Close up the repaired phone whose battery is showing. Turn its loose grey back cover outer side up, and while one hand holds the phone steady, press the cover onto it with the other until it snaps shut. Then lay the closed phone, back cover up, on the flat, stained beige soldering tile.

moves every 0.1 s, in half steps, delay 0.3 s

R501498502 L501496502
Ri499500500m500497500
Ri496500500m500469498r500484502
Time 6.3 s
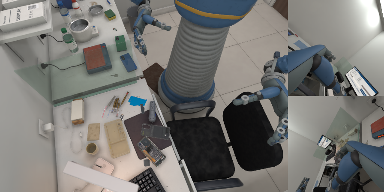C561 R508676443564507424424521438154t526483696i537667699m507668700r478668694e426592504 L603664314414506450451513586154t526517696i537333699m507332700r478331694e695580365

Ri493500499m501430477r500434490
Ri491500499m503414440r502406454
Rm503438433r504420417
Rm503473452r504463426
hold
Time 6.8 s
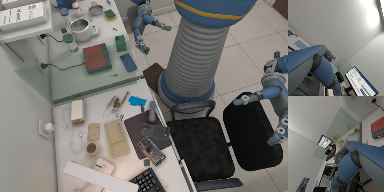C561 R508677443564507424424521438132t526483696i532666698m507614687r478623691e426592504 L603664314414506450451513586154t526517696i537333699m507332700r478331694e695580365

Rm500498490r500500488
Rm500500492
hold
Li501500500r500506501
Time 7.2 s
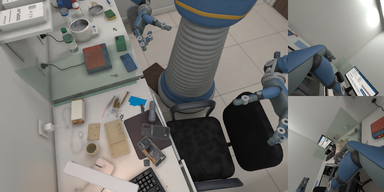C561 R508677443564507424424521438110t526482696i527667697m511570627r482565610e426592504 L603664314414506450451513586154t526517696i537333699m507332700r478331694e695580365

Li503500500m502500500r499536498
Li504500500m503500500r501590469
Lm504500500r503593429
Lr505559420
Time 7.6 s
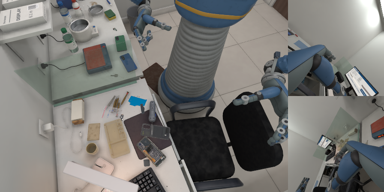C561 R508677443564507424424521438110t526482696i527667697m511570620r481564607e426592504 L603664314414506450451513586154t526517696i537333699m507332700r478333694e695580365

Lr503516445
Lr501499482
Lr500500494
hold
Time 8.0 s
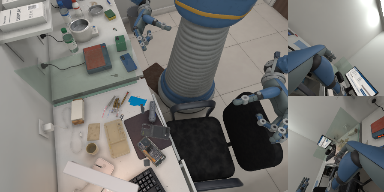C561 R508677443564507424424521438110t526482696i527667697m511570619r481564607e426592504 L603664314414506450451512586154t526518696i541333699m511332700r481435628e695580365

R501496502t500503501i500489502 L499496503t500497501i501507501m500503500
R509484491499492507500t500511502i500481502 L496492505503500501500t500489502i501515501m500512500
R518468479500482513500t500511502i500483502 L492488506508502502500t500488502i500514501m500512500
R529450464500472521500t500511500i500487500 L489484508515502503500t500489501i500512500m500512500
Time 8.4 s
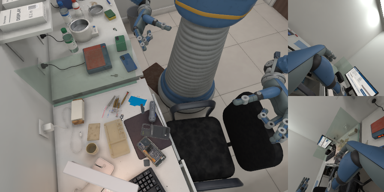C561 R508677443564507424424521438110t526482696i527667698m511570619r481564607e426592504 L603664314414506450451513586154t526518696i541333699m511332700r481435607e695580365

R533442455497468524500t500510500i500488500 L488480507518504504500t500490500i500511500m500512500
R536438449496464527500t500510500i500489500 L485478510521504505500t500491500i500511500m500512500
R537436446495464530500t500512500i500488500 L483474511522506504500t500491499i500511500m500512500
R537436442494462531500t500511500i500488500 L482472512525506505500t500491499i500511500m500512500
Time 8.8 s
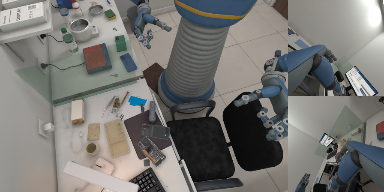C561 R511672439571512430429515431086t527496698i527645700m511570619r481564607e424582499 L601663315413508451451507587129t527504699i542351700m511347700r481436607e697576365

R535436438492464532500t500510500i500489500 L481470510525506505500t500490500i500511500m500512500
R535438434492464532500t500510500i500488500 L479470511525506505500t500488500i500512500m500512500
R532438433492464532500t500510500i500495500 L479472511525506505500t500488500i500512500m500512500
R530438428492464532500t500510500i500495500 L479472511527508504500t500490500i500512500m500512500
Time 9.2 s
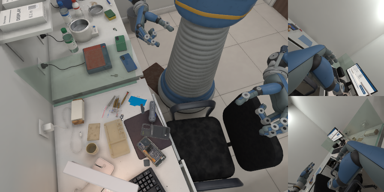C561 R518663431581524446444503417064t527510698i527629700m511570619r481564607e423564489 L599659316412512454454494588101t527492698i542366700m511363700r481436607e702569365

R528442424490466532500t500510500 L479470511528508506500t500490500i500512500m500512500
R525444419490466532500t500510500 L479470511528508506500t500490500i500513500m500512500
R522446414490466532500t500504499i500494499m500500499r500500499 L480470513525506505500t500490500i500513500m500512500
R516448406493468533500t500501500i499499500m500500501r501500500 L478470514525506505500t500490500i500512500m500512500
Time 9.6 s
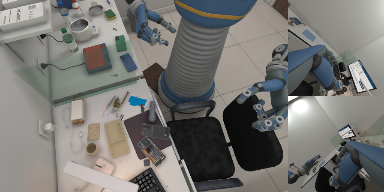C561 R523654420585537462463491408048t527522698i527621700m511570619r481564607e428543478 L595656318410516459457479588073t527478698i542381700m511378700r481436607e707561367

R509454398494468535500t500503500i500497500m500500501r501500500 L477470512525506505500t500490500i500506500m500512500
R500460389496470536500t500512499i501490499m500500497r500501497 L477470512525506505500t500489500i500504500m500505500
R492466378498472539500t500503500i500501500m500501500r499500500 L477470512525506505500t500489500m500504500
R482474372503478539500i499503500 L479470511525506505500t500498500m500501500
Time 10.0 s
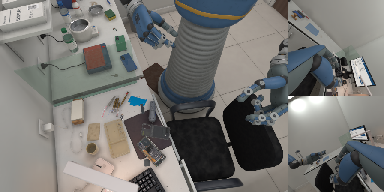C561 R527647405583551477484482403040t527528698i527618700m511570619r482564606e439523467 L591652320408519465461464584045t527466698i542397700m511393700r481436607e712554369

R473482367506484537500 L479470511527506504500t500496499i500504499m500505499r500500498
R462494369508492536500m500500501 L477472512525508505500t500498500i500501500m500501500r500500499
R454502371509500534500 L477470512525506505500t500495500
R446512377510506531500 L479474511523506506500i500498500r500500501
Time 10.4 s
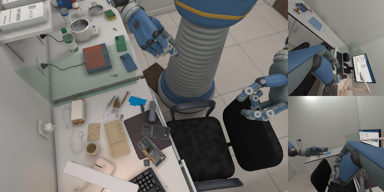C561 R525643388575565490504481402035t527533698i527617700m511570619r481565606e451511459 L588648321407521470464452580031t527456698i542399700m511398700r481436607e714549370

R442518379510512531500e578506443 L481476510521506505500t500495499i500502499m500502499r500500499
R440522382509516529500 L485480510518506504500t500498500i500499500m500499500r500500501
R438526383508520528500 L487480509515504503500m500499500
R435528387507524526500 Lr500500501
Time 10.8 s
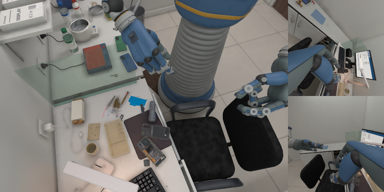C561 R518644367562578499512490401037t527531698i527618700m511570620r481564606e467504449 L585644323405522476468439572027t527453698i542400700m511400700r481436606e717542372

R435532390504526525500 L494488506504502500500
R436532392503528523500
R437532395501528524500e553560454
R442530404499528523500e547564457
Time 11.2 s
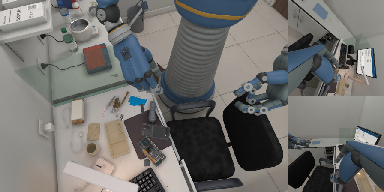C561 R507649347550586501505499400037t527531698i527618700m511570620r481564606e479506440 L582642324404522481471431567026t527451698i542399700m511399699r481436607e717538373

R450526414497526520500
R463518443
R481510472496512509500
R490504494
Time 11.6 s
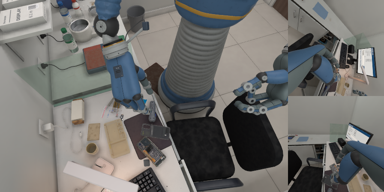C561 R495656327538592498489503401037t527531698i527618700m511570620r481564606e491515431 L582641324404523481471431566026t527451698i542399700m511399699r481436607e717537373

hold
hold
L499498503
R498502505 L498500501
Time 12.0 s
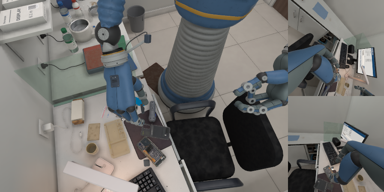C561 R491657321534594496483501401037t527531698i527618700m511570620r481564606e493518430 L582641324404522482471431567026t527451698i542399700m511399699r481436607e717537373

R499508507e502530492 L499506503e492514493
R501520506e502542492 L499518503e493526495
R499534507e503556494 L500532504e493540495
R501548506e507570492 L500546504e493552495
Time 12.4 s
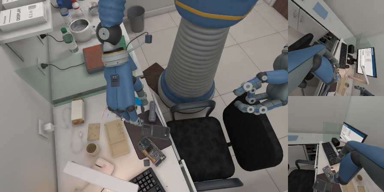C561 R491658321533594494482500402037t527531698i527618700m511570620r481564606e492518430 L582642324404522481471431567026t527451698i542399700m511399699r481436607e717537373

R500560504e506582490 L499558503e489562492
R500566504e505586488 L499566503e488568490
R498560505e506580490 L499558503e489562492
R498556505e506578490 L499554503e492560493
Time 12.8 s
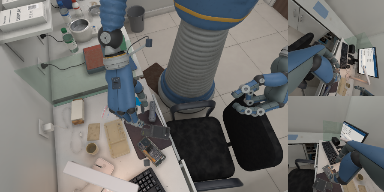C561 R491664321533594494482500402037t527531698i527618700m511570620r481564606e492525430 L582648325404523482471431566026t527451698i542399700m511399699r481436607e717545373

R498552505e507574492 L502552504e492556493
R501550506e509572491 L500550504e490554494
R501548506e509572491 L499548503e490552494
R500548504e510572493 L499548503e490552494
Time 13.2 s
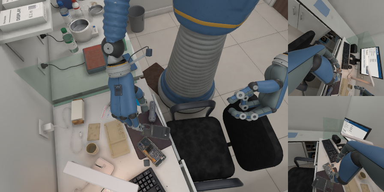C561 R491674321533594495483500402037t527531698i527618700m511570620r481564606e491533430 L582657324404522482471431567026t527451698i542399700m511399699r481436607e717553373

R498554505e509576491 L499554503e490556494
R498556505e509578491 L500554504e490558494
R498554505e509576491 L499552503e492558493
R500550504e509572491 L499548503e493556495
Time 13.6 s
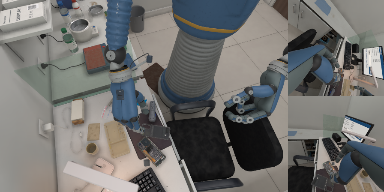C561 R491683321533594494483500402037t527531698i527618700m511570620r481564606e491542430 L582666324404522482471431567026t527451698i542399700m511399699r481436607e717562373

R500546504e509568491 L499546503e492552493
R500544504e509566491 L499544503e490548494
R498546505e509568491 L500544504e490548494
R498546505e508568494 L499546503e490550494
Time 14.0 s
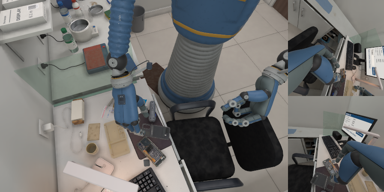C561 R491692321533594494482500402037t527531698i527618700m511570620r481564606e491551430 L582676324404522482471431567026t527451698i542399700m511399699r481436607e717571373

R498544505e510568493 L499544503e493550495
R500536504e511560494 L499536503e494544497
R500524504e511548494 L499522503e495532496
Re510534493
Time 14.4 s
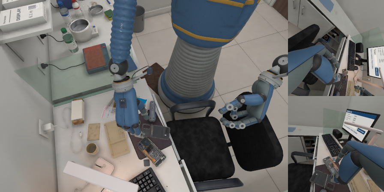C561 R491700321533594494483500402037t527531698i527618700m511570620r481564606e491560430 L582684325404522482471431567026t527451698i542399700m511399699r481436607e717579373

hold
R498498505
hold
hold
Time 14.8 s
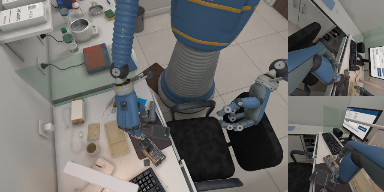C561 R491705321534594494482500402037t527531698i527618700m511570620r481564606e492565430 L582689324404522481471431567026t527451698i542399700m511399699r481436607e717585373

hold
R516514509
R537530514
R560550520
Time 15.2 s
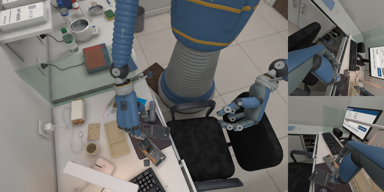C561 R491705321533594494482500402037t527531698i527618700m511570620r481564606e492565430 L582689324404522482471431567026t527451698i542399700m511399699r481436607e717585373

R573562522497500499500
R579568521
R577572520
R559572518
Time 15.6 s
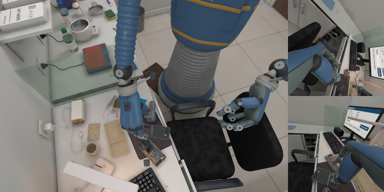C561 R495710322533594494483500402037t527531698i527618700m511570620r481564606e491567430 L582689324404522481471431567026t527451698i542399700m511399699r481436607e717585373

R541566512
R520544508
R510522506
hold
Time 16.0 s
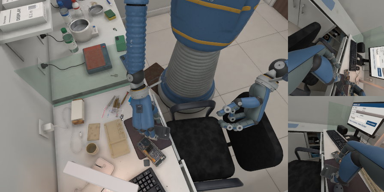C561 R508723324534594494483500402037t527531698i527618700m511570620r481564606e496576426 L582689324404522481471431567026t527451698i542399700m511399699r481436607e717585373

L500496504
hold
hold
R501500506
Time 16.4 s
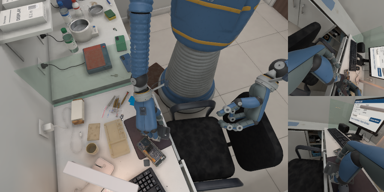C561 R510727324534594493483499402037t527531698i527618700m511570620r481564606e497578425 L582689324404522482471431567026t527451698i542399700m511399699r481436607e717585373

R501504506
R501508506
R503510505
R503512505
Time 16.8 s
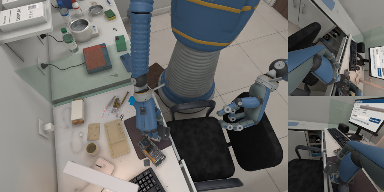C561 R510728324534594493483499402037t527531698i527618700m511570620r481564606e497578425 L582689325404522481471431567026t527451698i542399700m511399699r481436607e717585373

R501512506
R500512504500500500500
R500496504
Rt499500500
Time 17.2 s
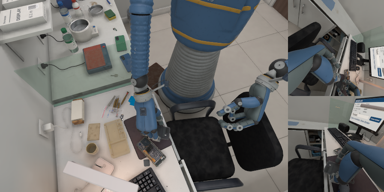C561 R510729324534594494483500402037t527531698i527618700m511570620r481564606e497580425 L582689325404522481471431567026t527451698i542399700m511399699r481436607e717585373

hold
hold
Rt499500500
hold
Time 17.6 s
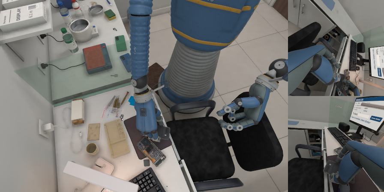C561 R510730324534594494483500402037t527531698i527618700m511570620r481564606e496581425 L582689324404522482471431567026t527451698i542399700m511399699r481436607e717585373

Rt499504500i500499500
Rt500507500i500496500
R502498504t500507500
R501498502t500506500i500495500
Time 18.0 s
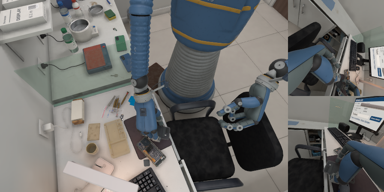C561 R510730324534594494483500402037t526532698i527618700m511570620r481564606e496581425 L582689325404522482471431567026t527451698i542399700m511399699r481436607e717585373

Rt500505500i500495500
R500496504t500505500
Rt500505500i500495500
Rt500504500i501495500
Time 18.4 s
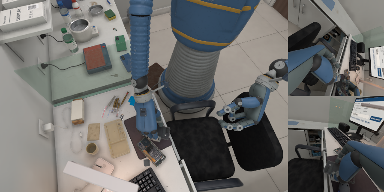C561 R510730324534594494483500402028t526539698i527614700m511570620r481564606e496581425 L582689325404522482471431567026t527451698i542399700m511399699r481436607e717585373

Rt500500499i500499500
Rt500505499i500495499m500500498r500500498
R503498505t501509498i501491498m500499495r500500495
Rt501512498i502488498
Rm500499495r500500495
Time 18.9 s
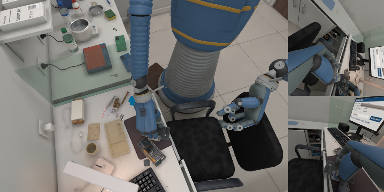C561 R510730324534594494483500402023t526542698i527611700m511570620r481564606e496581425 L582689325404522482471431567026t527451698i542399700m511399699r481436607e717585373

Rm500500495r500501495
Ri501489497m500500495
Rm500500495r500501496
Rm500500495r500501496
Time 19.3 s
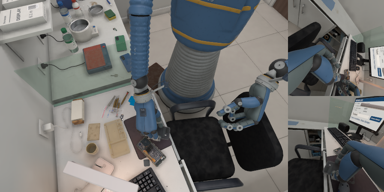C561 R510730324534594494482500402022t527542698i528610700m511569614r481565600e496581425 L582689325404522482471431567026t527451698i542399700m511399699r481436607e717585373

hold
R501494506m500500495r500501496
R501492506
R501488506m500501497r500502497
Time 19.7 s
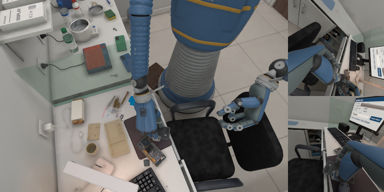C561 R510730324534594494483500402023t527542698i528611700m511569608r481566595e496581425 L582689324404522482471431567026t527451698i542399700m511399699r481436607e717585373

R509488504m500502498r500502498
R532490501
R562494497 L499492503
R597494491e553512485 L499476503
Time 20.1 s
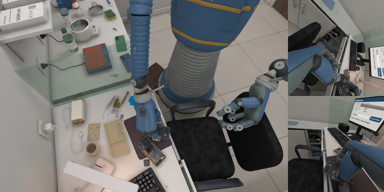C561 R510729324534594494483500402023t527541698i528611700m511570603r481567591e496580425 L582689324404522482471431567026t527451698i542399700m511399699r481436607e717585373

R619486489498498501500e559506487 L499458503
R621462490490496498500e557488492 L500438504
R606432496480494497500e545468499 L497424504
R570398504468490495500e504446512 L497410504
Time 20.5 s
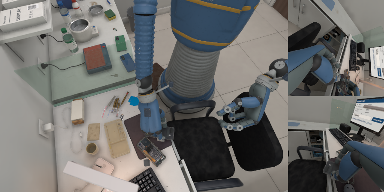C561 R518728322534594494482500402024t527541698i528611700m511571602r481569590e501579424 L582688324404522481471431567026t527451698i542399700m511399699r481436607e718585374

R541376512461488491500e450442522 L496404505
R519364515456486489500e420444529 L495402503
R515358515457484487500 L495402503
R514358513457482487500 L496406500
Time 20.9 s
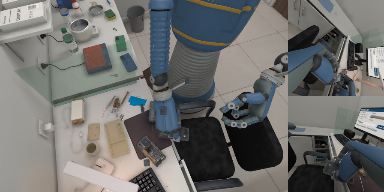C561 R535720320535593486485491402024t527541698i528611700m511571602r481569590e512572423 L582678325404523481471431566026t527451698i542399700m511399699r481436607e720577377

R516358512457482487500 L498412501
R516358512456482485500 L498424501
R514360513456482485500 L499440503
R516360512456482485500 L497462504
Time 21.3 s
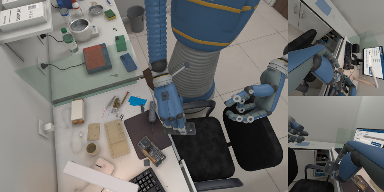C561 R538694321540584463492463408024t527541698i528610700m511571602r481569590e502558430 L582661325404523481471431566026t527451698i542399700m511399699r481436607e721562383

R523366513459484488500
R547378516467486488500e487480514
R572398521476490490500
R581426520487492493500
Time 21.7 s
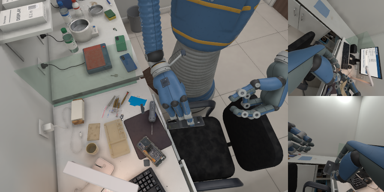C561 R541671321548570447497441419024t527541698i528610700m511571602r481569590e494552434 L582652325404523482471431566026t527451698i542399700m511399699r481436607e721555386

R574450520
R545472512
R521486509
hold
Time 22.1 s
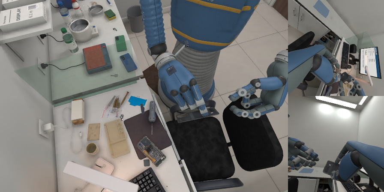C561 R551656323552561441498432427024t527541698i528610700m511571602r481569590e497547436 L582652325404523482471431567026t527451698i542399700m511399699r481436607e722556386

hold
R499496503
hold
hold
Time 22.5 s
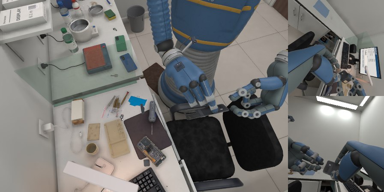C561 R557653324553561441498431427024t527541698i528610700m511571602r481569590e499545437 L582652325404522482471431567026t527451698i542399700m511399699r481436607e721556386

L500494504
R498492505 L500492504
L499492507
hold
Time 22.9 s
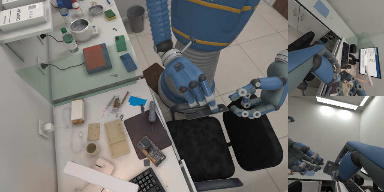C561 R557653324554560441498431428024t527541698i528610700m511571602r481569590e499545437 L582652325404522481471431567026t527451698i542399700m511399699r481436607e722556386

R500496504
hold
hold
L478502496499502503500
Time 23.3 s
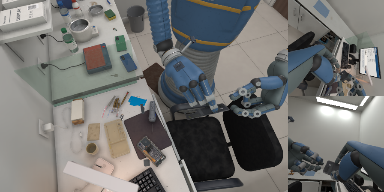C561 R557652325554560441498431428024t527541698i528610700m511571602r481569590e499545437 L582651325404523482471431567026t527451698i542399700m511399699r481436607e722556386

L454506490500504504500
L434512487501504506500
L433514488501504506500
L451508492
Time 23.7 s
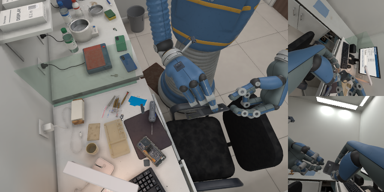C561 R557652325554560441498431428024t527541698i528610700m511571602r481569590e499545437 L581651325404522482472431567026t527451698i542399700m511399699r481436607e721556386

L475502500500502504500
hold
hold
hold
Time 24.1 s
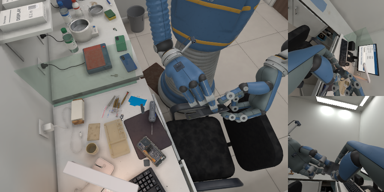C561 R556652324554560441498431427024t527541698i528610700m511571602r481569590e499545437 L570654322403519484475430567026t527451698i542399700m511399699r481436607e714560378

hold
hold
hold
L498496501
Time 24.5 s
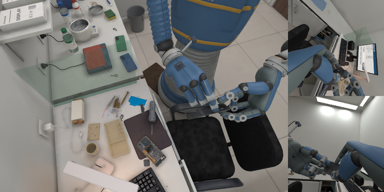C561 R557652325554560441498431428024t527541698i528610700m511571602r481569590e499545437 L570654323403518484476429567026t527451698i542399700m511399699r481436607e714561378

L498496501
hold
hold
hold
Lt499495500i500505500m500505500
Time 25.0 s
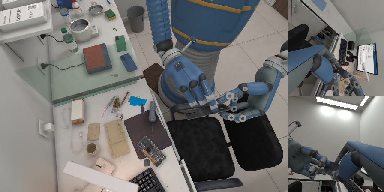C561 R557652325554560441498431428024t527541698i528610700m511571602r481569590e499545437 L570654322403518484476429567026t527451698i542399700m511399699r481436607e714561378

hold
Lt500495500i500506500m500505500
Lt500496500i500506500m500505500
Lt500496500i500506500m500505500
Lt500496500i500506500m500505500
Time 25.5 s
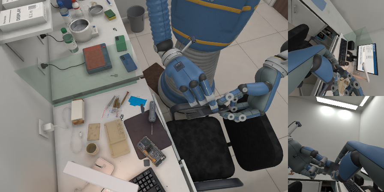C561 R557652325554560441498431428024t527541698i528610700m511571602r481569590e499545437 L570654322403518484476429567017t526447698i542404700m511403699r481436607e714561378

Lt500496500i500506500m500505500
Lt500496500i500506500m500505500
Lt500496500m500505500
Lt500495500m500505500
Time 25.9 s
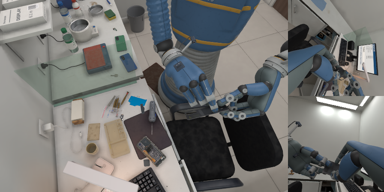C561 R557652325554560441498431428024t527541698i528610700m511571602r481569590e499545437 L570654322403518484476429567006t527442698i542411700m511409700r481436607e714561378

Lt500495498i499504498m500502498r500500499
Lt501485494i498509496m499505496r500500496
L497496504t503476491i497513495m499510494r500500495
Lt503474490i497514494m499511494r500500495
Lm499511495r500500495
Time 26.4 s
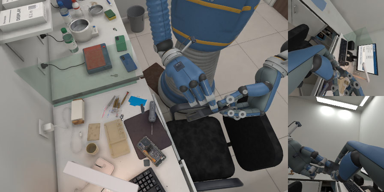C561 R557652325554560441498431428024t527541698i528610700m511571602r481569590e499545437 L570654322403518484476429567000t527439699i542414700m511414700r481436607e714561378

Lr500499495
Lr500499495
Li496514495r500499496
Lr500499496
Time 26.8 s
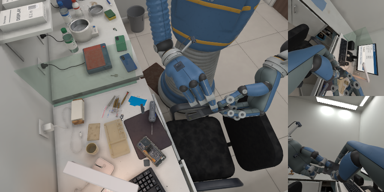C561 R557652325554560441498431428024t527541698i528610700m511571602r481569590e499545437 L570654322403518484476429567000t527437697i542415700m511414698r481435600e713561377

Lr500499496
R499496503 L500496504
L501496506r500498497
hold
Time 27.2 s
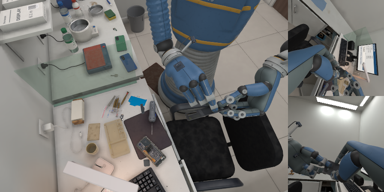C561 R557652325554560441498431428024t527541698i528610700m511571602r481569590e499545437 L570654322403518484476429567000t527437697i542415700m511415699r481434594e713561377

hold
hold
Rm500501500
Rt500508498i501493499m500500504r500499504
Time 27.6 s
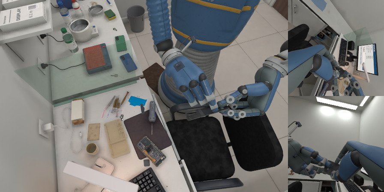C561 R557652325554560441498431428024t527541698i528610700m511571602r481569590e499545437 L570654322403518484476429567000t527437697i542415700m511415699r481432590e714561378

Rt500500499i500500499m500498511r500498508
Rt499494499i499505500m500499511r501495512
Rt499493500i499506500m500501508r501496511
Ri499506501m499502506r500499508
Rm500500504r500501505
Rt500499500i499500500m500500503
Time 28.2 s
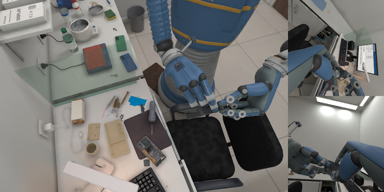C561 R557652325554560441498431428025t527540698i528611699m511570611r481566598e499545437 L570654323403518484476429567000t526437697i541416700m511415699r481432590e714561378

Ri500499500m500500503r500500501
Rm500500503
R498494505
R494482519m500499501
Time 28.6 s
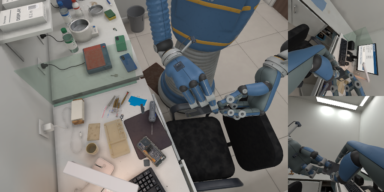C561 R557652325554560441498431428034t526534698i527617700m511571616r482565606e499545437 L570654323403518484476429567000t526437697i541416700m511414699r481432590e714561378

R488464533
R482444551502500499500
R475434556505498497500
R478444539513494495500
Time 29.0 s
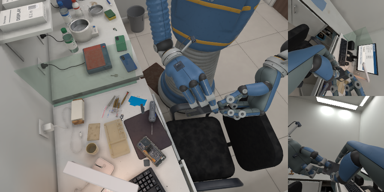C561 R556652325554560441498431428034t526534698i527616700m511570619r482565607e499544437 L570654323403518484476429567000t526437697i541416700m511415699r481432590e714561378

R480462513519488492500 L499496503497500499500
R485478490525486491500 L498498501486502496500
R484486479527486490500 L500498500474504493500
R484486479527486490500 L499498503458508493500
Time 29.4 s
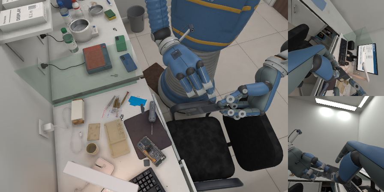C561 R553642333555562444498434425033t526534698i527616700m511570619r482565607e495533446 L570654323403518485477430567000t526437697i541416700m511415699r481432590e714562378

R484486479527488490500 L500496504446510492500
R485486481527488490500 L500494504434512490500
R484488479527488490500e473526492 L500494504426514489500
R483488477526490489500 L500496504418516487500
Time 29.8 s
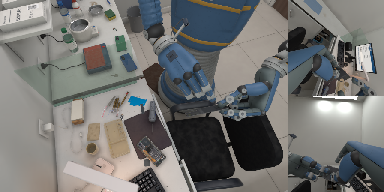C561 R552640331563566459501446416033t526534698i527616700m511570619r482565607e488533449 L570654322403519485476442578000t526437697i541416700m511415699r481432590e715567376

R482490475524490490500 L500496504414516487500
R484490474525490491500 L500496504407518486500
R485490476525490491500 L498496505405518487500
R486490478525490491500 L499496507402520486500
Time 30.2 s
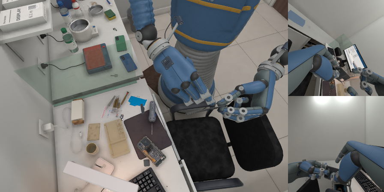C561 R550639328570567475505460409033t526534698i527616700m511570619r482565607e484536449 L570654322403520485481482596000t526437697i541416700m511415699r481432590e714578373

R487490480525490491500 L499498507399520485500
R488492482523492492500 L499498507399520485500
R490494485519494492500 L498500505401520485500
R494496492512496496500 L497498506404520485500
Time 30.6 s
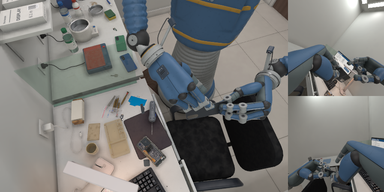C561 R548638324575565490510473404033t526534698i527616700m511570619r482565607e488539444 L570653322403519484492537593000t526437697i541416700m511415699r481432590e710587368

L498498505406518484500
L498498505411518486500
L498496505418516487500
L497496504425516488500
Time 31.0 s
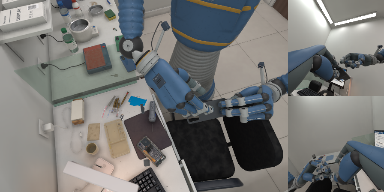C561 R547637322578563500514483402033t526534698i527616700m511570619r482565607e492542441 L570654322403519484505577563000t526437697i541416700m511414699r481432590e704590365

L497498504433512488500
R499496503 L498498501442510490500
L498496501455508492500
L499496503472506494500
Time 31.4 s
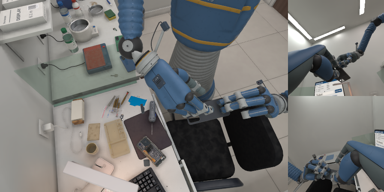C561 R547637322578563500514484402033t526534698i527616700m511570619r482565607e492542441 L570654323403518484515597518000t526437697i541416700m511414699r481432590e697590362

hold
hold
hold
L499496503500500500500
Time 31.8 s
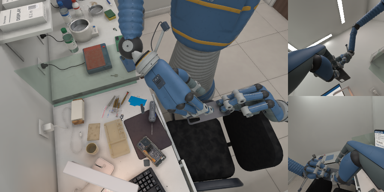C561 R547637322578563500514483402033t526534698i527616700m511570619r482565607e492542441 L570654323403518484520597488000t526437697i541416700m511414699r481432590e693588361

hold
hold
R498498505 L499496503
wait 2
R498518501498500496500
R501538497499500494500
R503560494498498492500e480582463
R507568492498498492500
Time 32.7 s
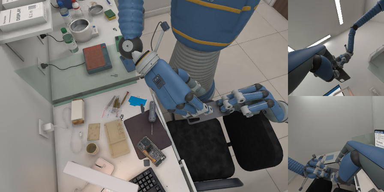C561 R547637322578563500514483402033t526534698i527616700m511570619r482565607e492542441 L570654323403518484520597487000t526437697i541416700m511414699r481432590e693588361

R511560494
R511546499
R512532501
R510522502
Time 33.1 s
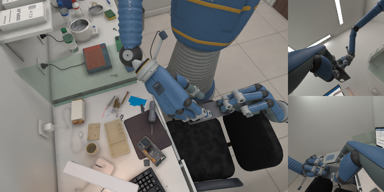C561 R547645320580560501514482403033t526534698i527616700m511570619r482565607e489550437 L570654323403518484520597487000t526437697i541416700m511414699r481432590e693588361

R506514503
R504506503
hold
hold
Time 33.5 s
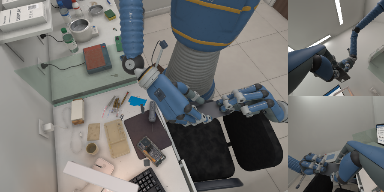C561 R549652319581559501514482403033t526534698i527616700m511570619r482565607e489556435 L570654323403518484520597487000t526437697i541416700m511414699r481432590e693588361

hold
Rt500505500i500494500
hold
Rt500505500i500494500
Rt500504500i501494500
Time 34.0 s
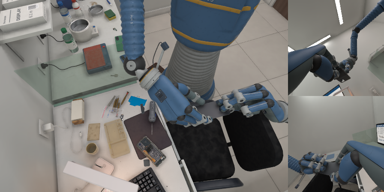C561 R550654319580559500514482403033t526534698i527616700m511570619r482565607e489556435 L570654323403518484520597487000t526437697i541416700m511414699r481432590e693588361

Rt500504500i501494500 L499496503
Rt500504500i500499500
Rt500500499i500497499
Rt500504499i500493498m500500499r500500498
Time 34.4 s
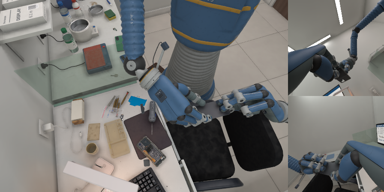C561 R550654319580560500514482403023t527541698i528609700m511570619r482565607e489556435 L570654323403518485520597487000t526437697i541416700m511414699r481432590e693588361

Rt501509498i502487497m500499495r500500495
Rt501513498i502485497
Rm500499495r500500495
Rm500500495r500500495
Rm500500495
Rm500500495r500501496
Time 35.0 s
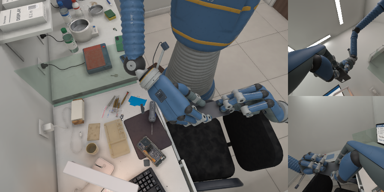C561 R550654319580560500514482403022t527541698i528608700m511569615r482565602e489556435 L570654323403518485520597487000t526437697i541416700m511414699r481432590e693588361

Rm500500495r500501496
hold
Rm500500495r500501496
hold
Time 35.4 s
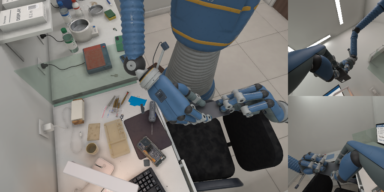C561 R550654319580560500514482403022t527541698i528608700m511569609r482565596e489556435 L570654323403518485520597487000t526437697i541416700m511414699r481432590e693588361

Rm500501497r500502497
Rm500502498
Rr499502498
hold
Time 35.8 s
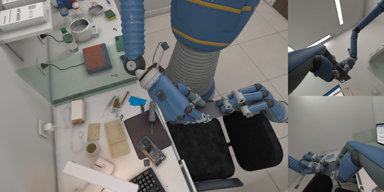C561 R550654319580560500514482403022t527541698i528608700m511569604r482567592e489556435 L570654323403518485520597487000t526437697i541416700m511414699r481432590e693588361

Lt502482494i498511496m499508497
Lt501494498i499504499m500503499
Lt500501500i500499500m500499500
Lt500502500i499498500m500498500
Lt500503500i500496500m500497500
Lt500503500i500495500m500496500
Lt500513500i500484501m500488500r500502507
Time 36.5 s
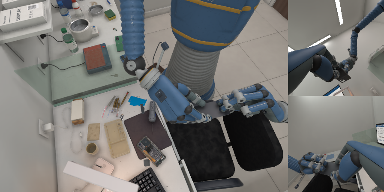C561 R550654319580560500514482403023t527541698i527608700m511571602r481569590e489556435 L570654323403518485520597487000t526439697i542415700m511413699r481432590e693588361

Lt500513500i500485500m500486500r500504510
Lr500503512
Lm500494500r500501509
Lr500500506
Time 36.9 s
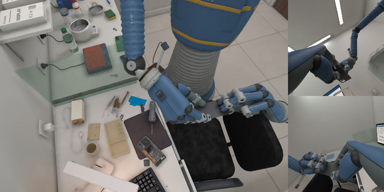C561 R550654319580560500514482403024t526540698i528608700m511571602r481569590e489556435 L570654323403518484520597487016t526447697i541404701m511405699r481433594e693588361

Lt500501501i500499500
hold
Lr500500501
hold
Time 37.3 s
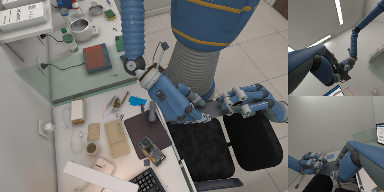C561 R550654319580560500514482403024t526540698i528608700m511571602r481569590e489556435 L570654323403518484520597487032t526454698i541397700m511396699r481435606e693588361

hold
R475504500
R448512496500502500500
R416530495503510501500
R401546501504518503500e458538502
R412562513507530505500e455518513
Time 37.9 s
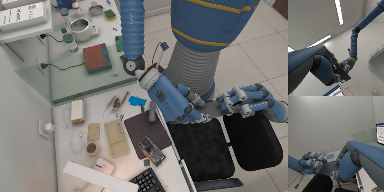C561 R548654319580560500514482403024t526540698i528608700m511571602r481569590e489556434 L570654323403518484520597487032t526454698i541396700m511396699r481435606e693588361

R432568525509540509500e452500521
R453568534512546510500e459488524
R462568539513546511500
R467566540513544511500e466498518
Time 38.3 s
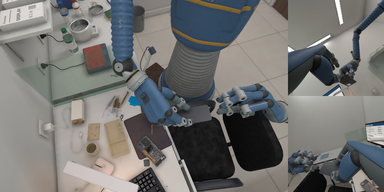C561 R533662318579561493503485401024t526540698i528608700m511571602r481569590e483560436 L570654322403518484520597487032t526454698i541396700m511396699r481435606e693588361

R470564537514540509500e484500508
R474562536514536509500e515496494
R476562535514536509500e558488476
R476564535515538510500e593484462
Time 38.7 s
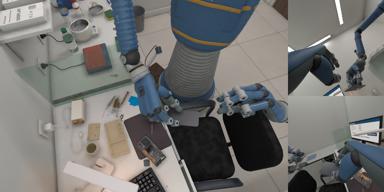C561 R526674322572566477477490403024t526540698i528608700m511571602r481569590e475556442 L570654323403518484520597487032t526454698i541396700m511396699r481435606e693588361

R473566535515540510500e621486454
R470568534513544511500e635496451
R465574532514546513500e629514452
R461582525514544513500e597534457
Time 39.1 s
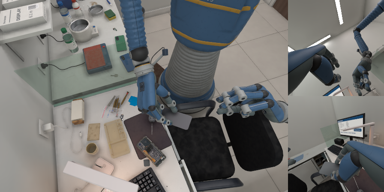C561 R520686328561571466454497411024t526540698i528608700m511571602r481569590e486551438 L570654323403518485520597487032t526454698i541396700m511396699r481435606e693588361

R457596509512536510500e546566459
R459606495508526507500e498594462
R462602484e470604469
R469580480e472590477
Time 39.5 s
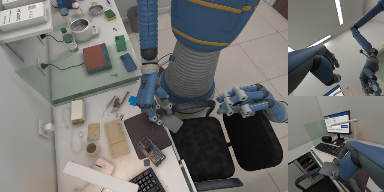C561 R515698331549576458435500424024t526540698i528608700m511571602r481569590e500552433 L570654323403518485520597487032t526454698i541396700m511396699r481435606e693588361

R482544487e485558485
R492516493e502532490
Re508516494
hold
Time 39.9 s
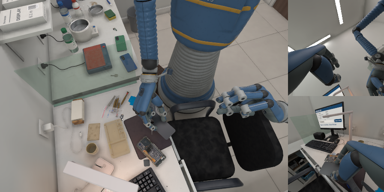C561 R508716329545578457429501429024t526540698i528608700m511571602r481569590e496568428 L570654322403518484520597487032t526454698i541396700m511396699r481435606e693588361

hold
hold
hold
hold
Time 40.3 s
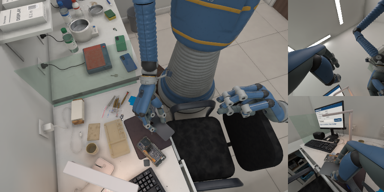C561 R508716328544579456429500429024t526540698i528608700m511571602r481569590e496568428 L570654323403518484520597487032t526454698i541396700m511396699r481435606e693588361

R498496501
hold
R498496501
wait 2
R491500482
R483504459
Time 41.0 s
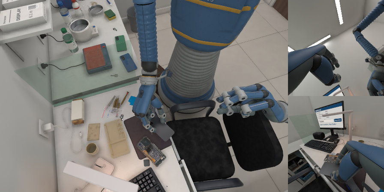C561 R507716328544579456429500429024t526540698i528608700m511571602r481569590e497568428 L570654323403518484520597487032t526454698i541396700m511396699r481435606e693588361

R474510434
R469512421
R467512413498502501500
R467512413
R468516419
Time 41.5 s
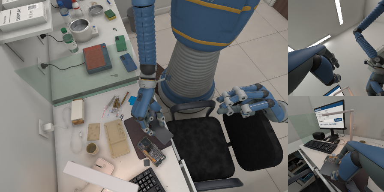C561 R506717322544579457429501429024t526540698i528608700m511571602r481569590e495572427 L570654323403518484520597487032t526454698i541396700m511396699r481435606e693588361

R470522430496504500500
R474526451
R481528472
R487522489
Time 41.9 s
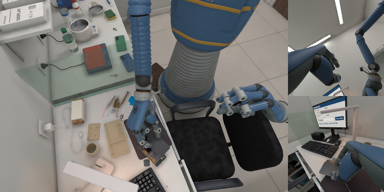C561 R500721308545579457430501429024t526540698i528608700m511571602r481569590e493582426 L570654322403518484520597487032t526454698i541396700m511396699r481435606e693588361

R494518497
R495514498
R496512500
R496508500
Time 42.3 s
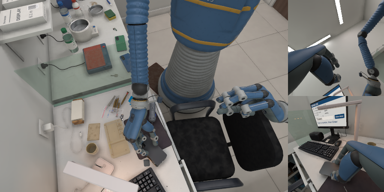C561 R496726300545578456429501430024t526540698i528608700m511571602r481569590e491593425 L570654323403518484520597487032t526454698i541396700m511396699r481435606e693588361

hold
hold
hold
hold
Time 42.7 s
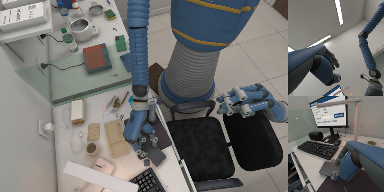C561 R496728300544578455429500430024t526540698i528608700m511571602r481569590e491595425 L570654323403518484520597487032t526454698i541396700m511396699r481435606e693588361

hold
hold
R502496504
hold
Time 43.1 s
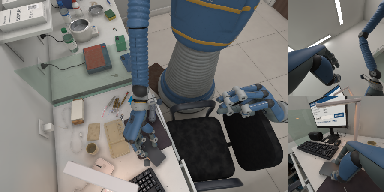C561 R496728300544578455428500430024t526540698i528608700m511571602r481569590e492595425 L570654323403518484520597487032t526454698i541396700m511396699r481435606e693588361

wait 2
R500496504t501513497m500501500
Rt500509498i501491498m500500504r501499504
Rt500501499i500500499m500498511r501496510
Rt500495500i499506500m500499511r500498511
Rt500494500i499508500r500499509
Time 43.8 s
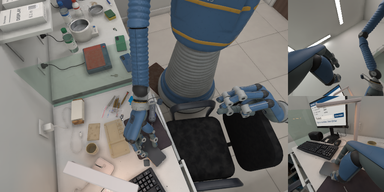C561 R496728300544578455428500430024t526540698i528608700m511572602r481569590e492595425 L570654323403518484520597487032t526454698i541396700m511396699r481435606e693588361

Rm499500504r500499508
Ri500502500m499500504
hold
Rm500500504
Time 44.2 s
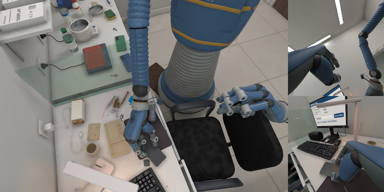C561 R496728300544578455428500430031t526536698i527614700m511570613r481566602e492595425 L570654323403518484520597487032t526454698i541396700m511396699r481435606e693588361

Rm500500504
hold
R501496502502498504500
R504496500506498506500
R505496497506498508500
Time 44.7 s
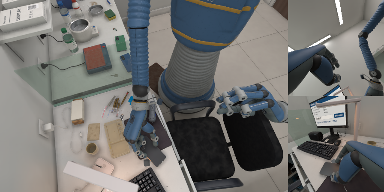C561 R496728300544578455428500430033t526534698i527616700m511569619r482565606e492595425 L570654323403518484520597487032t526454698i541396700m511396699r481435606e693588361

R505496497506500508500
R504498498
hold
hold
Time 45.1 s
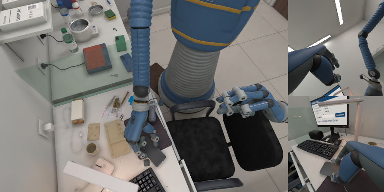C561 R497729299542581458429500429033t526534698i527616700m511570619r482565606e496594424 L570654323403518484520597487032t526454698i541396700m511396699r481435606e693588361

R498496505501500502500
hold
hold
hold
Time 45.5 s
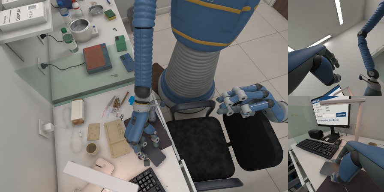C561 R497729299540582459429500430033t526534698i527616700m511570619r482565606e498594423 L570654323403518484520597487032t526454698i541396700m511396699r481435606e693588361

Rt500506500i500494500
R499498503
Ri500494500
Rt500504500i500493500
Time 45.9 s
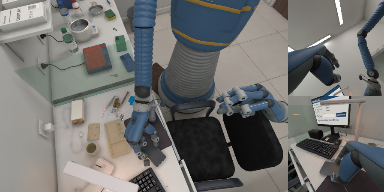C561 R497729299540582459429500430031t526535698i527615700m511570619r482565606e499593423 L570654323403518484520597487032t526454698i541396700m511396699r481435606e693588361

Rt500504500i500493500
Rt500501500i500497499
Rt501506499i501492498m500500498r500500498
Rt501512497i502487496m500499495r500500495
Rt501516496i502483496m500499495
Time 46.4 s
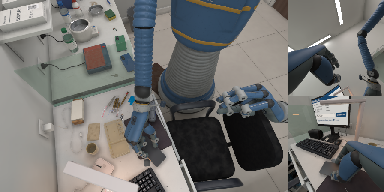C561 R497729299540582459429500430024t526540698i527609701m511570619r482565606e499593423 L570654323403518484520597487032t526454698i541396700m511396699r481435606e693588361

Rm500500495r500500495
Rm500500495r500500495
Rm500500495
Rm500500495r500501496
Rm500500495r500501496
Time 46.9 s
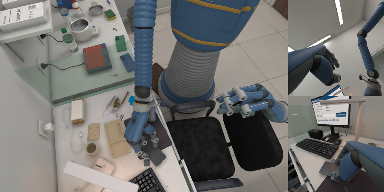C561 R497729299540582459429500430024t526539698i527609700m511569613r482565600e499594423 L570654323403518484520597487032t526454698i541396700m511396699r481435606e693588361

hold
Rm500500495r500501496
hold
Rm500501497r500502497
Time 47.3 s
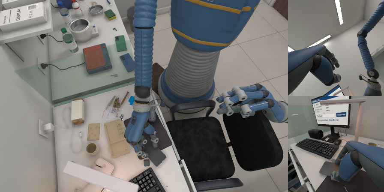C561 R497729299540582459429500430024t526539698i527609700m511569606r482566594e499594423 L570654323403518484520597487032t526454698i541396700m511396699r481435606e693588361

Rm500502498r500502498
hold
hold
R499492503
R499486503
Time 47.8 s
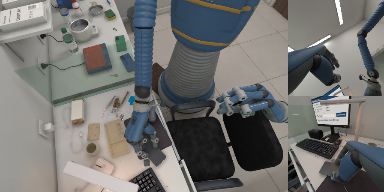C561 R497729299540582459429500430025t526539698i527609700m511571602r481568590e499594423 L570654323403518484520597487032t526454698i541396700m511396699r481435606e693588361

R499466503
R501442502
R502412504499498498500
R506394508499492498500
R514388513496482497500
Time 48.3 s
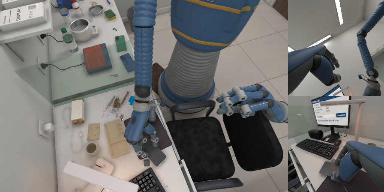C561 R497726299540582459429499430025t526539698i527609700m511571602r481568590e499590423 L570654322403518485520597487032t526454698i541396700m511396699r481435606e693588361

R523390517495472496500
R531400520494466494500
R534408521494462492500
R534412521491460491500
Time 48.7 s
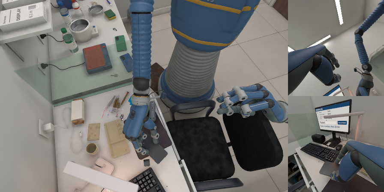C561 R498711300542581459432498427025t526539698i527609700m511571602r481568590e496579425 L570654323403518485520597487032t526454698i541396700m511396699r481435606e693588361

R535414522490460490500
R535414522490460490500
R535414522490460490500
R532412522490460490500
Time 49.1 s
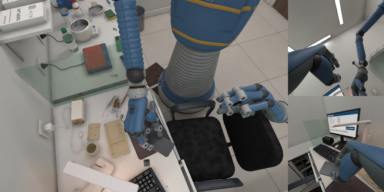C561 R504698304550579466448497415025t526539698i527609700m511571602r481568590e479572433 L570654323403518485520597487032t526454698i541396700m511396699r481435606e693588361

R530414523488460490500
R527414522488462490500
R528414523487462489500
R528414523489462488500
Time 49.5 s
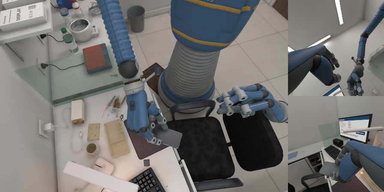C561 R511685307559577475467495406025t526539698i527609700m511571602r481568590e458579445 L570654323403518484520597487032t526454698i541396700m511396699r481435606e693588361

R531416524489462488500e481624519
R534416525489462488500
R540418524489464488500
R554424526490468490500
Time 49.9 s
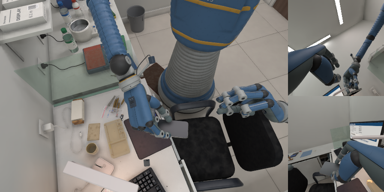C561 R516672311566574485488491401025t526539698i527609700m511571601r481568590e445595454 L570654323403518485520597487032t526454698i541396700m511396699r481435606e693588361

R573432527493472490500
R580448523494482494500
R574466520
R548480513
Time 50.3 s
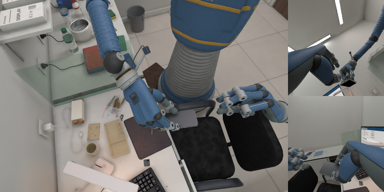C561 R524659315571571495508485401025t526539698i527609700m511571601r481568590e444605455 L570654323403518484520597487032t526454698i541396700m511396699r481435606e693588361

R525488509
R506492506
hold
hold
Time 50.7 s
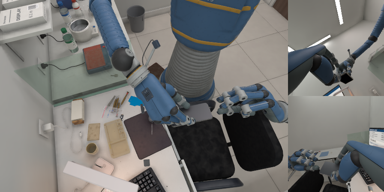C561 R535654317572569498513483402025t526539698i527609700m511571602r481568590e446604453 L570654323403518484520597487032t526454698i541396700m511396699r481435606e693588361

hold
L482498500
L462502497e463520486
L440506493e446530479
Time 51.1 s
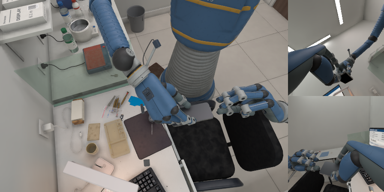C561 R536654317572569498513483402025t526539698i527609700m511571601r481568590e446603453 L570654323403518484520597487032t526454698i541396700m511396699r481435606e693588361

L429510490
L426510492498500501500
L426510492
L431510494
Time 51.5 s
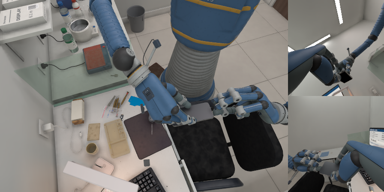C561 R536654317572569498513483402025t526539698i527609700m511571602r481568590e446603453 L562655321403518485520597487032t526454698i541396700m511396699r481435606e687590359

L438508494
L458502497
hold
hold
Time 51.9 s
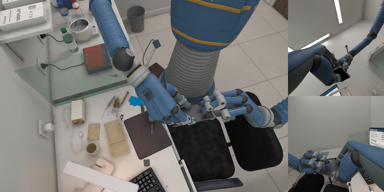C561 R536654317572569498513483402025t526539698i527609700m511571601r481568590e446603453 L551657319403517485519597486032t526454698i541396700m511396699r481435606e677594356

hold
hold
R499496503
Lt500494500i500506500m500504501
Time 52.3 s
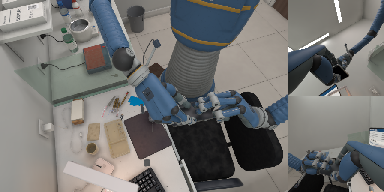C561 R536654317572569498513483402025t526539698i527609700m511571602r481568590e446603453 L548658319403517485520597486032t526454698i541396700m511396699r481435606e675594355

hold
Lt500494500i500506500m500505500
Lt500494500i500506500m500506500
Lt500495500i500506500m500506500
Lt500495500i500507500m500506500
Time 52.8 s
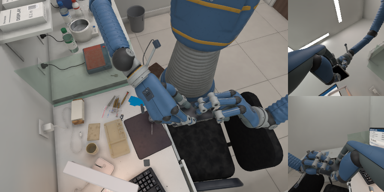C561 R536654317572569498513483402025t526539698i527609700m511571601r481568590e446603453 L548658319403518485520597486023t526449698i541401700m511399700r481435606e675594355

Lt500494499i500507499m500506499
Lt500499499i500507499m500506499
Li500504500m500505500
Lt500501500i500501500m500505500
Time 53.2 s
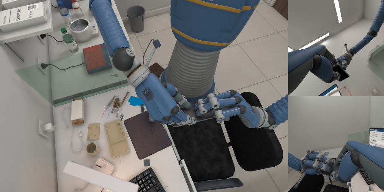C561 R536654317572569498513483402025t526539698i527609700m511571601r481568590e446603453 L548658319403518485520597486010t526444698i542409700m511406700r481435606e675594355

Li500499500m500505500
Lt500496499i499503499m500501499
Lt501487496i499507497m500503497r500500497
Lt502478493i498512496m499508495r500500495
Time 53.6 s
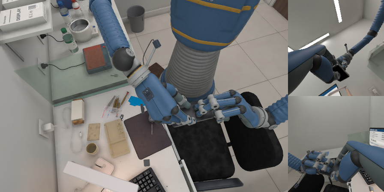C561 R536654317572569498513483402025t526539698i527609700m511571602r481568590e446603453 L548658319403518485520597486007t526445698i542412700m511412700r481435606e675594355

Lt503472490i497514495m499512494
Lr500500495
Lr500500495
hold
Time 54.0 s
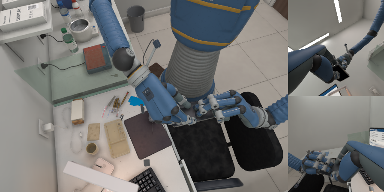C561 R536654317572569498513483402025t525539698i527609700m511571601r481568590e446603453 L548658319403518485520597486004t527443698i542414699m511413699r481435604e675594355

Lr500499496
Lr500499496
hold
Lr500499496
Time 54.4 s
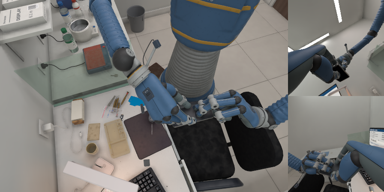C561 R536654317572569498513483402025t525539698i527609700m511571601r481568590e446603453 L548658319403518485520597486003t527442697i541414700m511413699r481435598e675594355

hold
hold
Lt501486496i499507498m499506498
Lt501500500i500501500m500501500r500501502
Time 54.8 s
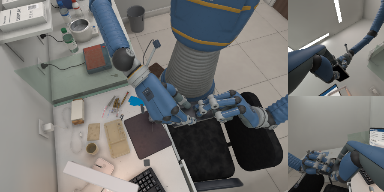C561 R536654317572569498513483402025t525539698i527609700m511571601r481568590e446603453 L548658319403517485520597486003t527442697i541414700m511413699r481434593e675594355

Lt500501500i500499500m500499500
Lt500502500i500497500m500497500
Lt500502499i500495500m500496499
Lt500507500i500489501m500489500r500500503
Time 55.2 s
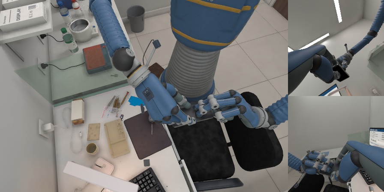C561 R536654317572569498513483402025t525539698i527609700m511571601r481568590e446603453 L548658319403518485520597486006t527445698i542413700m511413699r481434593e675594355

Lt500511500i500484500m500486500r500501508
Lt500507500i500488499r500501509
Lt500503500i500494499m500494501r500501508
Lr500500505
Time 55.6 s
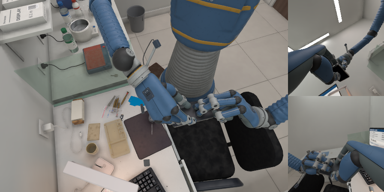C561 R536654317572569498513483402025t525539698i527609700m511571601r481568590e446603453 L548658319403518485520597486018t527449698i542405700m511405699r481435595e675594356

Lr500500503
Lr500500502
hold
hold
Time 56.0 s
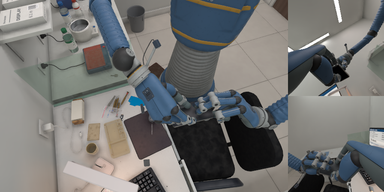C561 R536654317572569498513483402025t525539698i527609700m511571601r481568590e446603453 L548658319403518485520597486032t527454698i542396699m511396700r481436605e675594356

R488498502 L512492505
R465502498e510530493 L534484509
R431508494500502500500e505538497 L561474513
R400516492502506499500e500542504 L584466517
R384524496502516499500e483526520 L592462519
R382530504504530498500e466510538 L586464518
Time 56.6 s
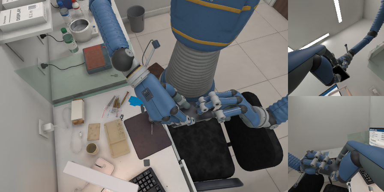C561 R534655317572569498513483402025t525539698i527609700m511571602r481568590e446604453 L550657319403518484520597486032t527454698i542396699m511396700r481436606e677594356

R391532513506540499500e455482551 L565472515
R403530518507546501500e456454550 L537480510
R413528519507548501500 L515490508e500506500
R417530519507548501500 L504496503500502500500e491510496
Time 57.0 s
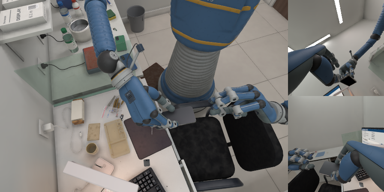C561 R517659315572569493506485401025t525539698i527609700m511571601r481568590e442607458 L564652322403518484520597487032t527454698i542396699m511396700r481436606e690588360

R424528520507544501500
R433524520506540503500
R441516518506536503500
R439520517509536504500 L500496504
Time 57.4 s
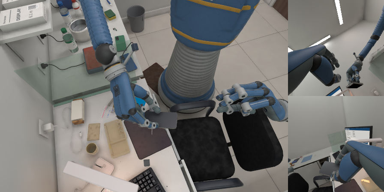C561 R502664317569569476478488403025t525539698i527609700m511571601r481568590e434596467 L569650322403518484520597486032t527454698i542396699m511396700r481436606e694586361

R430524517511540503500e588378444
R423526516511544503500e597396439
R418528516512546505500e602414437
R416528517512546505500e609428433
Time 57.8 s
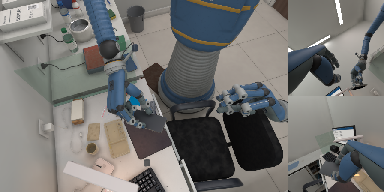C561 R490670319562568461454492412025t525539698i527609700m511571601r481568590e443567463 L569650322403518485520597486032t527454698i542396699m511396700r481436606e694587361

R418528516512548505500e615444430
R420530515511548503500e618458428
R422528514509548504500e620472427 L500496504
R423532514509548504500e621488425
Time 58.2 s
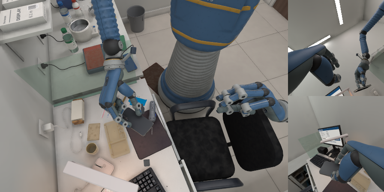C561 R477674321552570451435495424025t525539698i527609700m511571601r481568590e453556458 L568650322403518485520597486032t527454698i542396699m511396700r481436606e694587361

R423532514509548504500e622500426
R424538515511550503500e625514424
R426540514511550503500
R426544514511550503500
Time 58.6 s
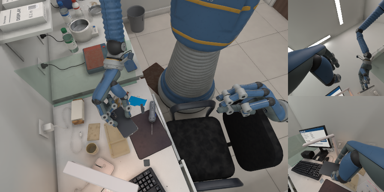C561 R463680323538572442417499444025t525539698i527609700m511571601r481568590e469549449 L569650322403518485520597486032t527454698i542396699m511396700r481436606e694587361

R428546513509548504500
R427546512509548504500 L499496503
R430546512509548504500
R439540510508544502500
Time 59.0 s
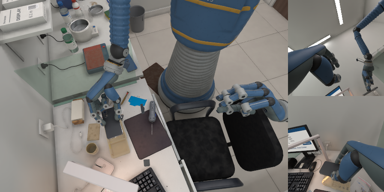C561 R449687325521575438405501469025t525539698i527609700m511571601r481568590e486550439 L569650322403518485520597486032t527454698i542396699m511396700r481436606e694587361

R455528506506536503500
R467520506505528504500e614590455
R473518510505524504500e582578468
R473520512505522504500e543570475
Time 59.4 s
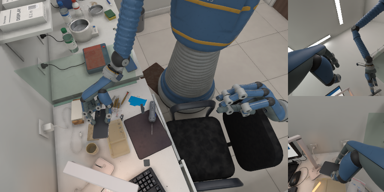C561 R434697327504579438400503497025t525539698i527609700m511571601r481568590e508562427 L569650322403518484520597486032t527454698i542396699m511396700r481436606e694587361

R469526510504524503500e502562483
R464532508504526503500e451552492
R457536509504530503500e402544502
R447548510505536502500e371558509
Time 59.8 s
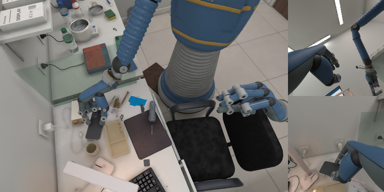C561 R429699327495580440401502510025t525539698i527609700m511571601r481568590e516569424 L569650322403518484520597486032t527454698i542396699m511396700r481436606e694586361

R438554510504538500500
R449564511504532498500
R466566509501518497500
R488548507 L502496504
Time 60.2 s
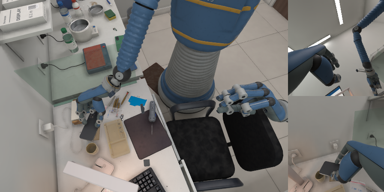C561 R420706328482581445404499530025t525539698i527609700m511571601r481568590e502578424 L569650322403518484520597486032t527454698i542396699m511396700r481436606e694586361

hold
hold
R502494504
R500496504500500500500 L499496503
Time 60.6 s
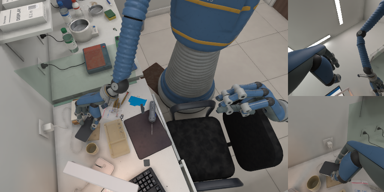C561 R414716329477583449409500541025t525539698i527609700m511571601r481568590e496587424 L568650322403518484520597486032t527454698i542396699m511396700r481436606e694586361

hold
hold
hold
R501496502
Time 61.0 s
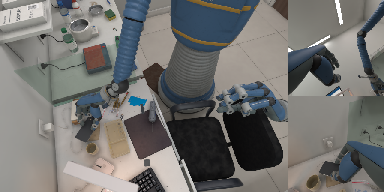C561 R414717330477582448408500540025t525539698i527609700m511571601r481568590e496588424 L569650322403518485520597486032t527454698i542396699m511396700r481436606e694586361

R501500502
R501506502
R502510504
R502512504498500501500
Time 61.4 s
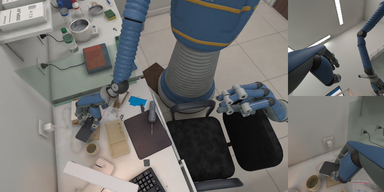C561 R414717329477582448408500540025t525539698i527609700m511571601r481568590e496588424 L569650322403518485520597486032t527454698i542396699m511396700r481436606e694586361

R504512503
R504512503
R503510501
R501510502
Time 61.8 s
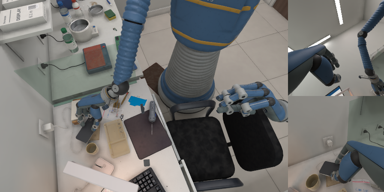C561 R414720329477582448409500540025t525539698i527609700m511571601r481568590e495590424 L569650322403518485520597486032t527454698i542396699m511396700r481436606e694586361

R501510502
R502512504
R502512504
R501510502
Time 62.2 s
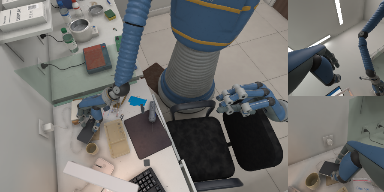C561 R415722329476582448409499540025t525539698i527609700m511571601r481568590e496593424 L569650322403518485520597486032t527454698i542396699m511396700r481436606e694586361

R501508502
R501508502
R503510501
R501512502
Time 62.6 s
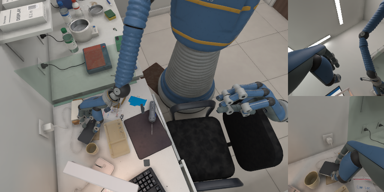C561 R415725328476582448409499540025t525539698i527609700m511571601r481568590e495596424 L569650322403518485520597486032t527454698i542396699m511396700r481436606e694586361

R501512502
R501510502
R502510504
R503510505
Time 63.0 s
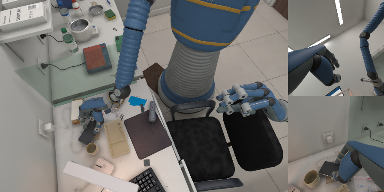C561 R415728328477582448409499540025t525539698i527609700m511571601r481568590e495599424 L569650322403518485520597486032t527454698i542396699m511396700r481436606e694586361

R501496506
hold
hold
hold
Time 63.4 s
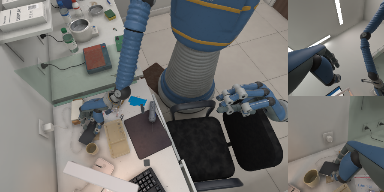C561 R415728328476582448409499540025t525539698i527609700m511571601r481568590e495600424 L569650322403518485520597486032t527454698i542396699m511396700r481436606e694586361

hold
hold
hold
hold
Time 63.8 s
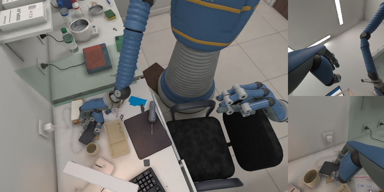C561 R415728328477582448408499540025t525539698i527609700m511571601r481568590e494600424 L569650322403518485520597486032t527454698i542396699m511396700r481436606e694586361

R502496504t502515497i502485496m500500501r500500501
Rt502508498i501493498m500499507r500498506
Rt501499499i500502499m500497512r500496511
Rt501496500i499506500m500499510r500498509
Ri499506500m500500506r500499509
Rm500500504r500500507
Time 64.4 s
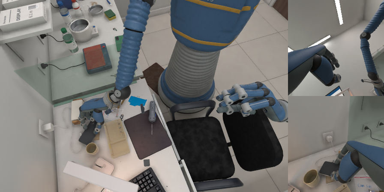C561 R415728328477582448409499540025t526539698i527609700m511571603r482568592e494600424 L569650322403518485520597486032t527454698i542396699m511396700r481436606e694586361

Ri500501500m500500504
Rm500500504
Ri500499500m500501504
hold
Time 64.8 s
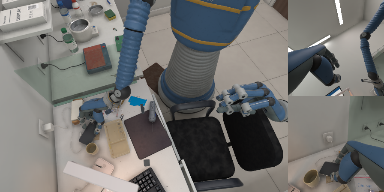C561 R415728328476582448409499540031t526536698i527615700m511569614r482565605e495600424 L569650322403518485520597486032t527454698i542396699m511396700r481436606e694586361

hold
hold
R500488504
R500468504
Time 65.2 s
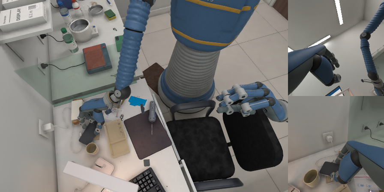C561 R415728328476582448409499540032t526535698i527615700m511570619r482565607e494600424 L569650322403518485520597486032t527454698i542396699m511396700r481436606e694586361

R502442504
R502414504
R510398506
R524392510e514416506
R541394517e522412507
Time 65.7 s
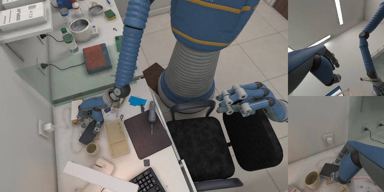C561 R415723328476582447408499540032t526535698i527615700m511570619r482565607e495596424 L569650322403518485520597486032t527454698i542396699m511396700r481436606e694586361

R557402522e517414511
R569410527e505416518
R575416526e496422522
R570424526e500432521
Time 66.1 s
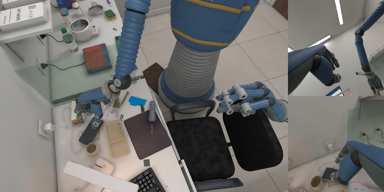C561 R420704330476582447408499540032t526535698i527615700m511570619r482565607e500575425 L569650322403518485520597486032t527454698i542396699m511396700r481436606e694586361

R561434522e499446519
R545450517e492464515
R528470510e484488508
hold
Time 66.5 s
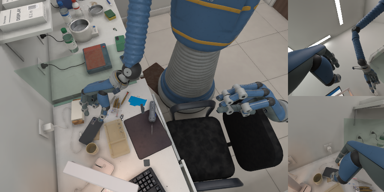C561 R432692334476581447409499540032t526535698i527615700m511570619r482565607e503560429 L569650322403518485520597486032t527454698i542396699m511396700r481436606e693586361

hold
hold
hold
hold
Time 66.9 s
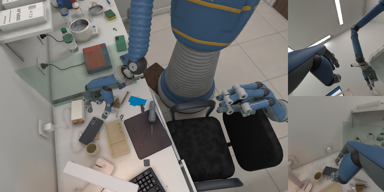C561 R435688335476582448409499540032t526535698i527615700m511570619r482565607e502556430 L569650322403518485520597486032t527454698i542396699m511396700r481436606e694587361

hold
hold
hold
hold
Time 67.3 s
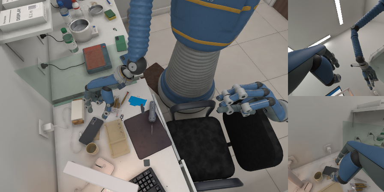C561 R435688335476582448409499540032t526535698i527615700m511570619r482565607e502556431 L569650322403518485520597486032t527454698i542396699m511396700r481436606e694586361

hold
hold
hold
hold
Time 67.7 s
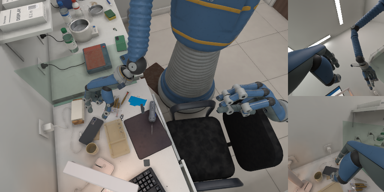C561 R435688335477582448409499540032t526535698i527615700m511570619r482565607e502556431 L569650322403518485520597486032t527454698i542396699m511396700r481436606e694586361

hold
hold
hold
hold
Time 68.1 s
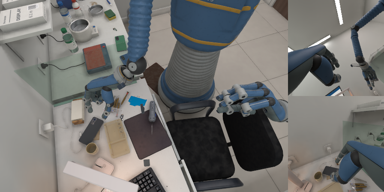C561 R435688335477582448409499540032t526535698i527615700m511570619r482565607e502556431 L569650322403518485520597486032t527454698i542396699m511396700r481436606e694586361

done
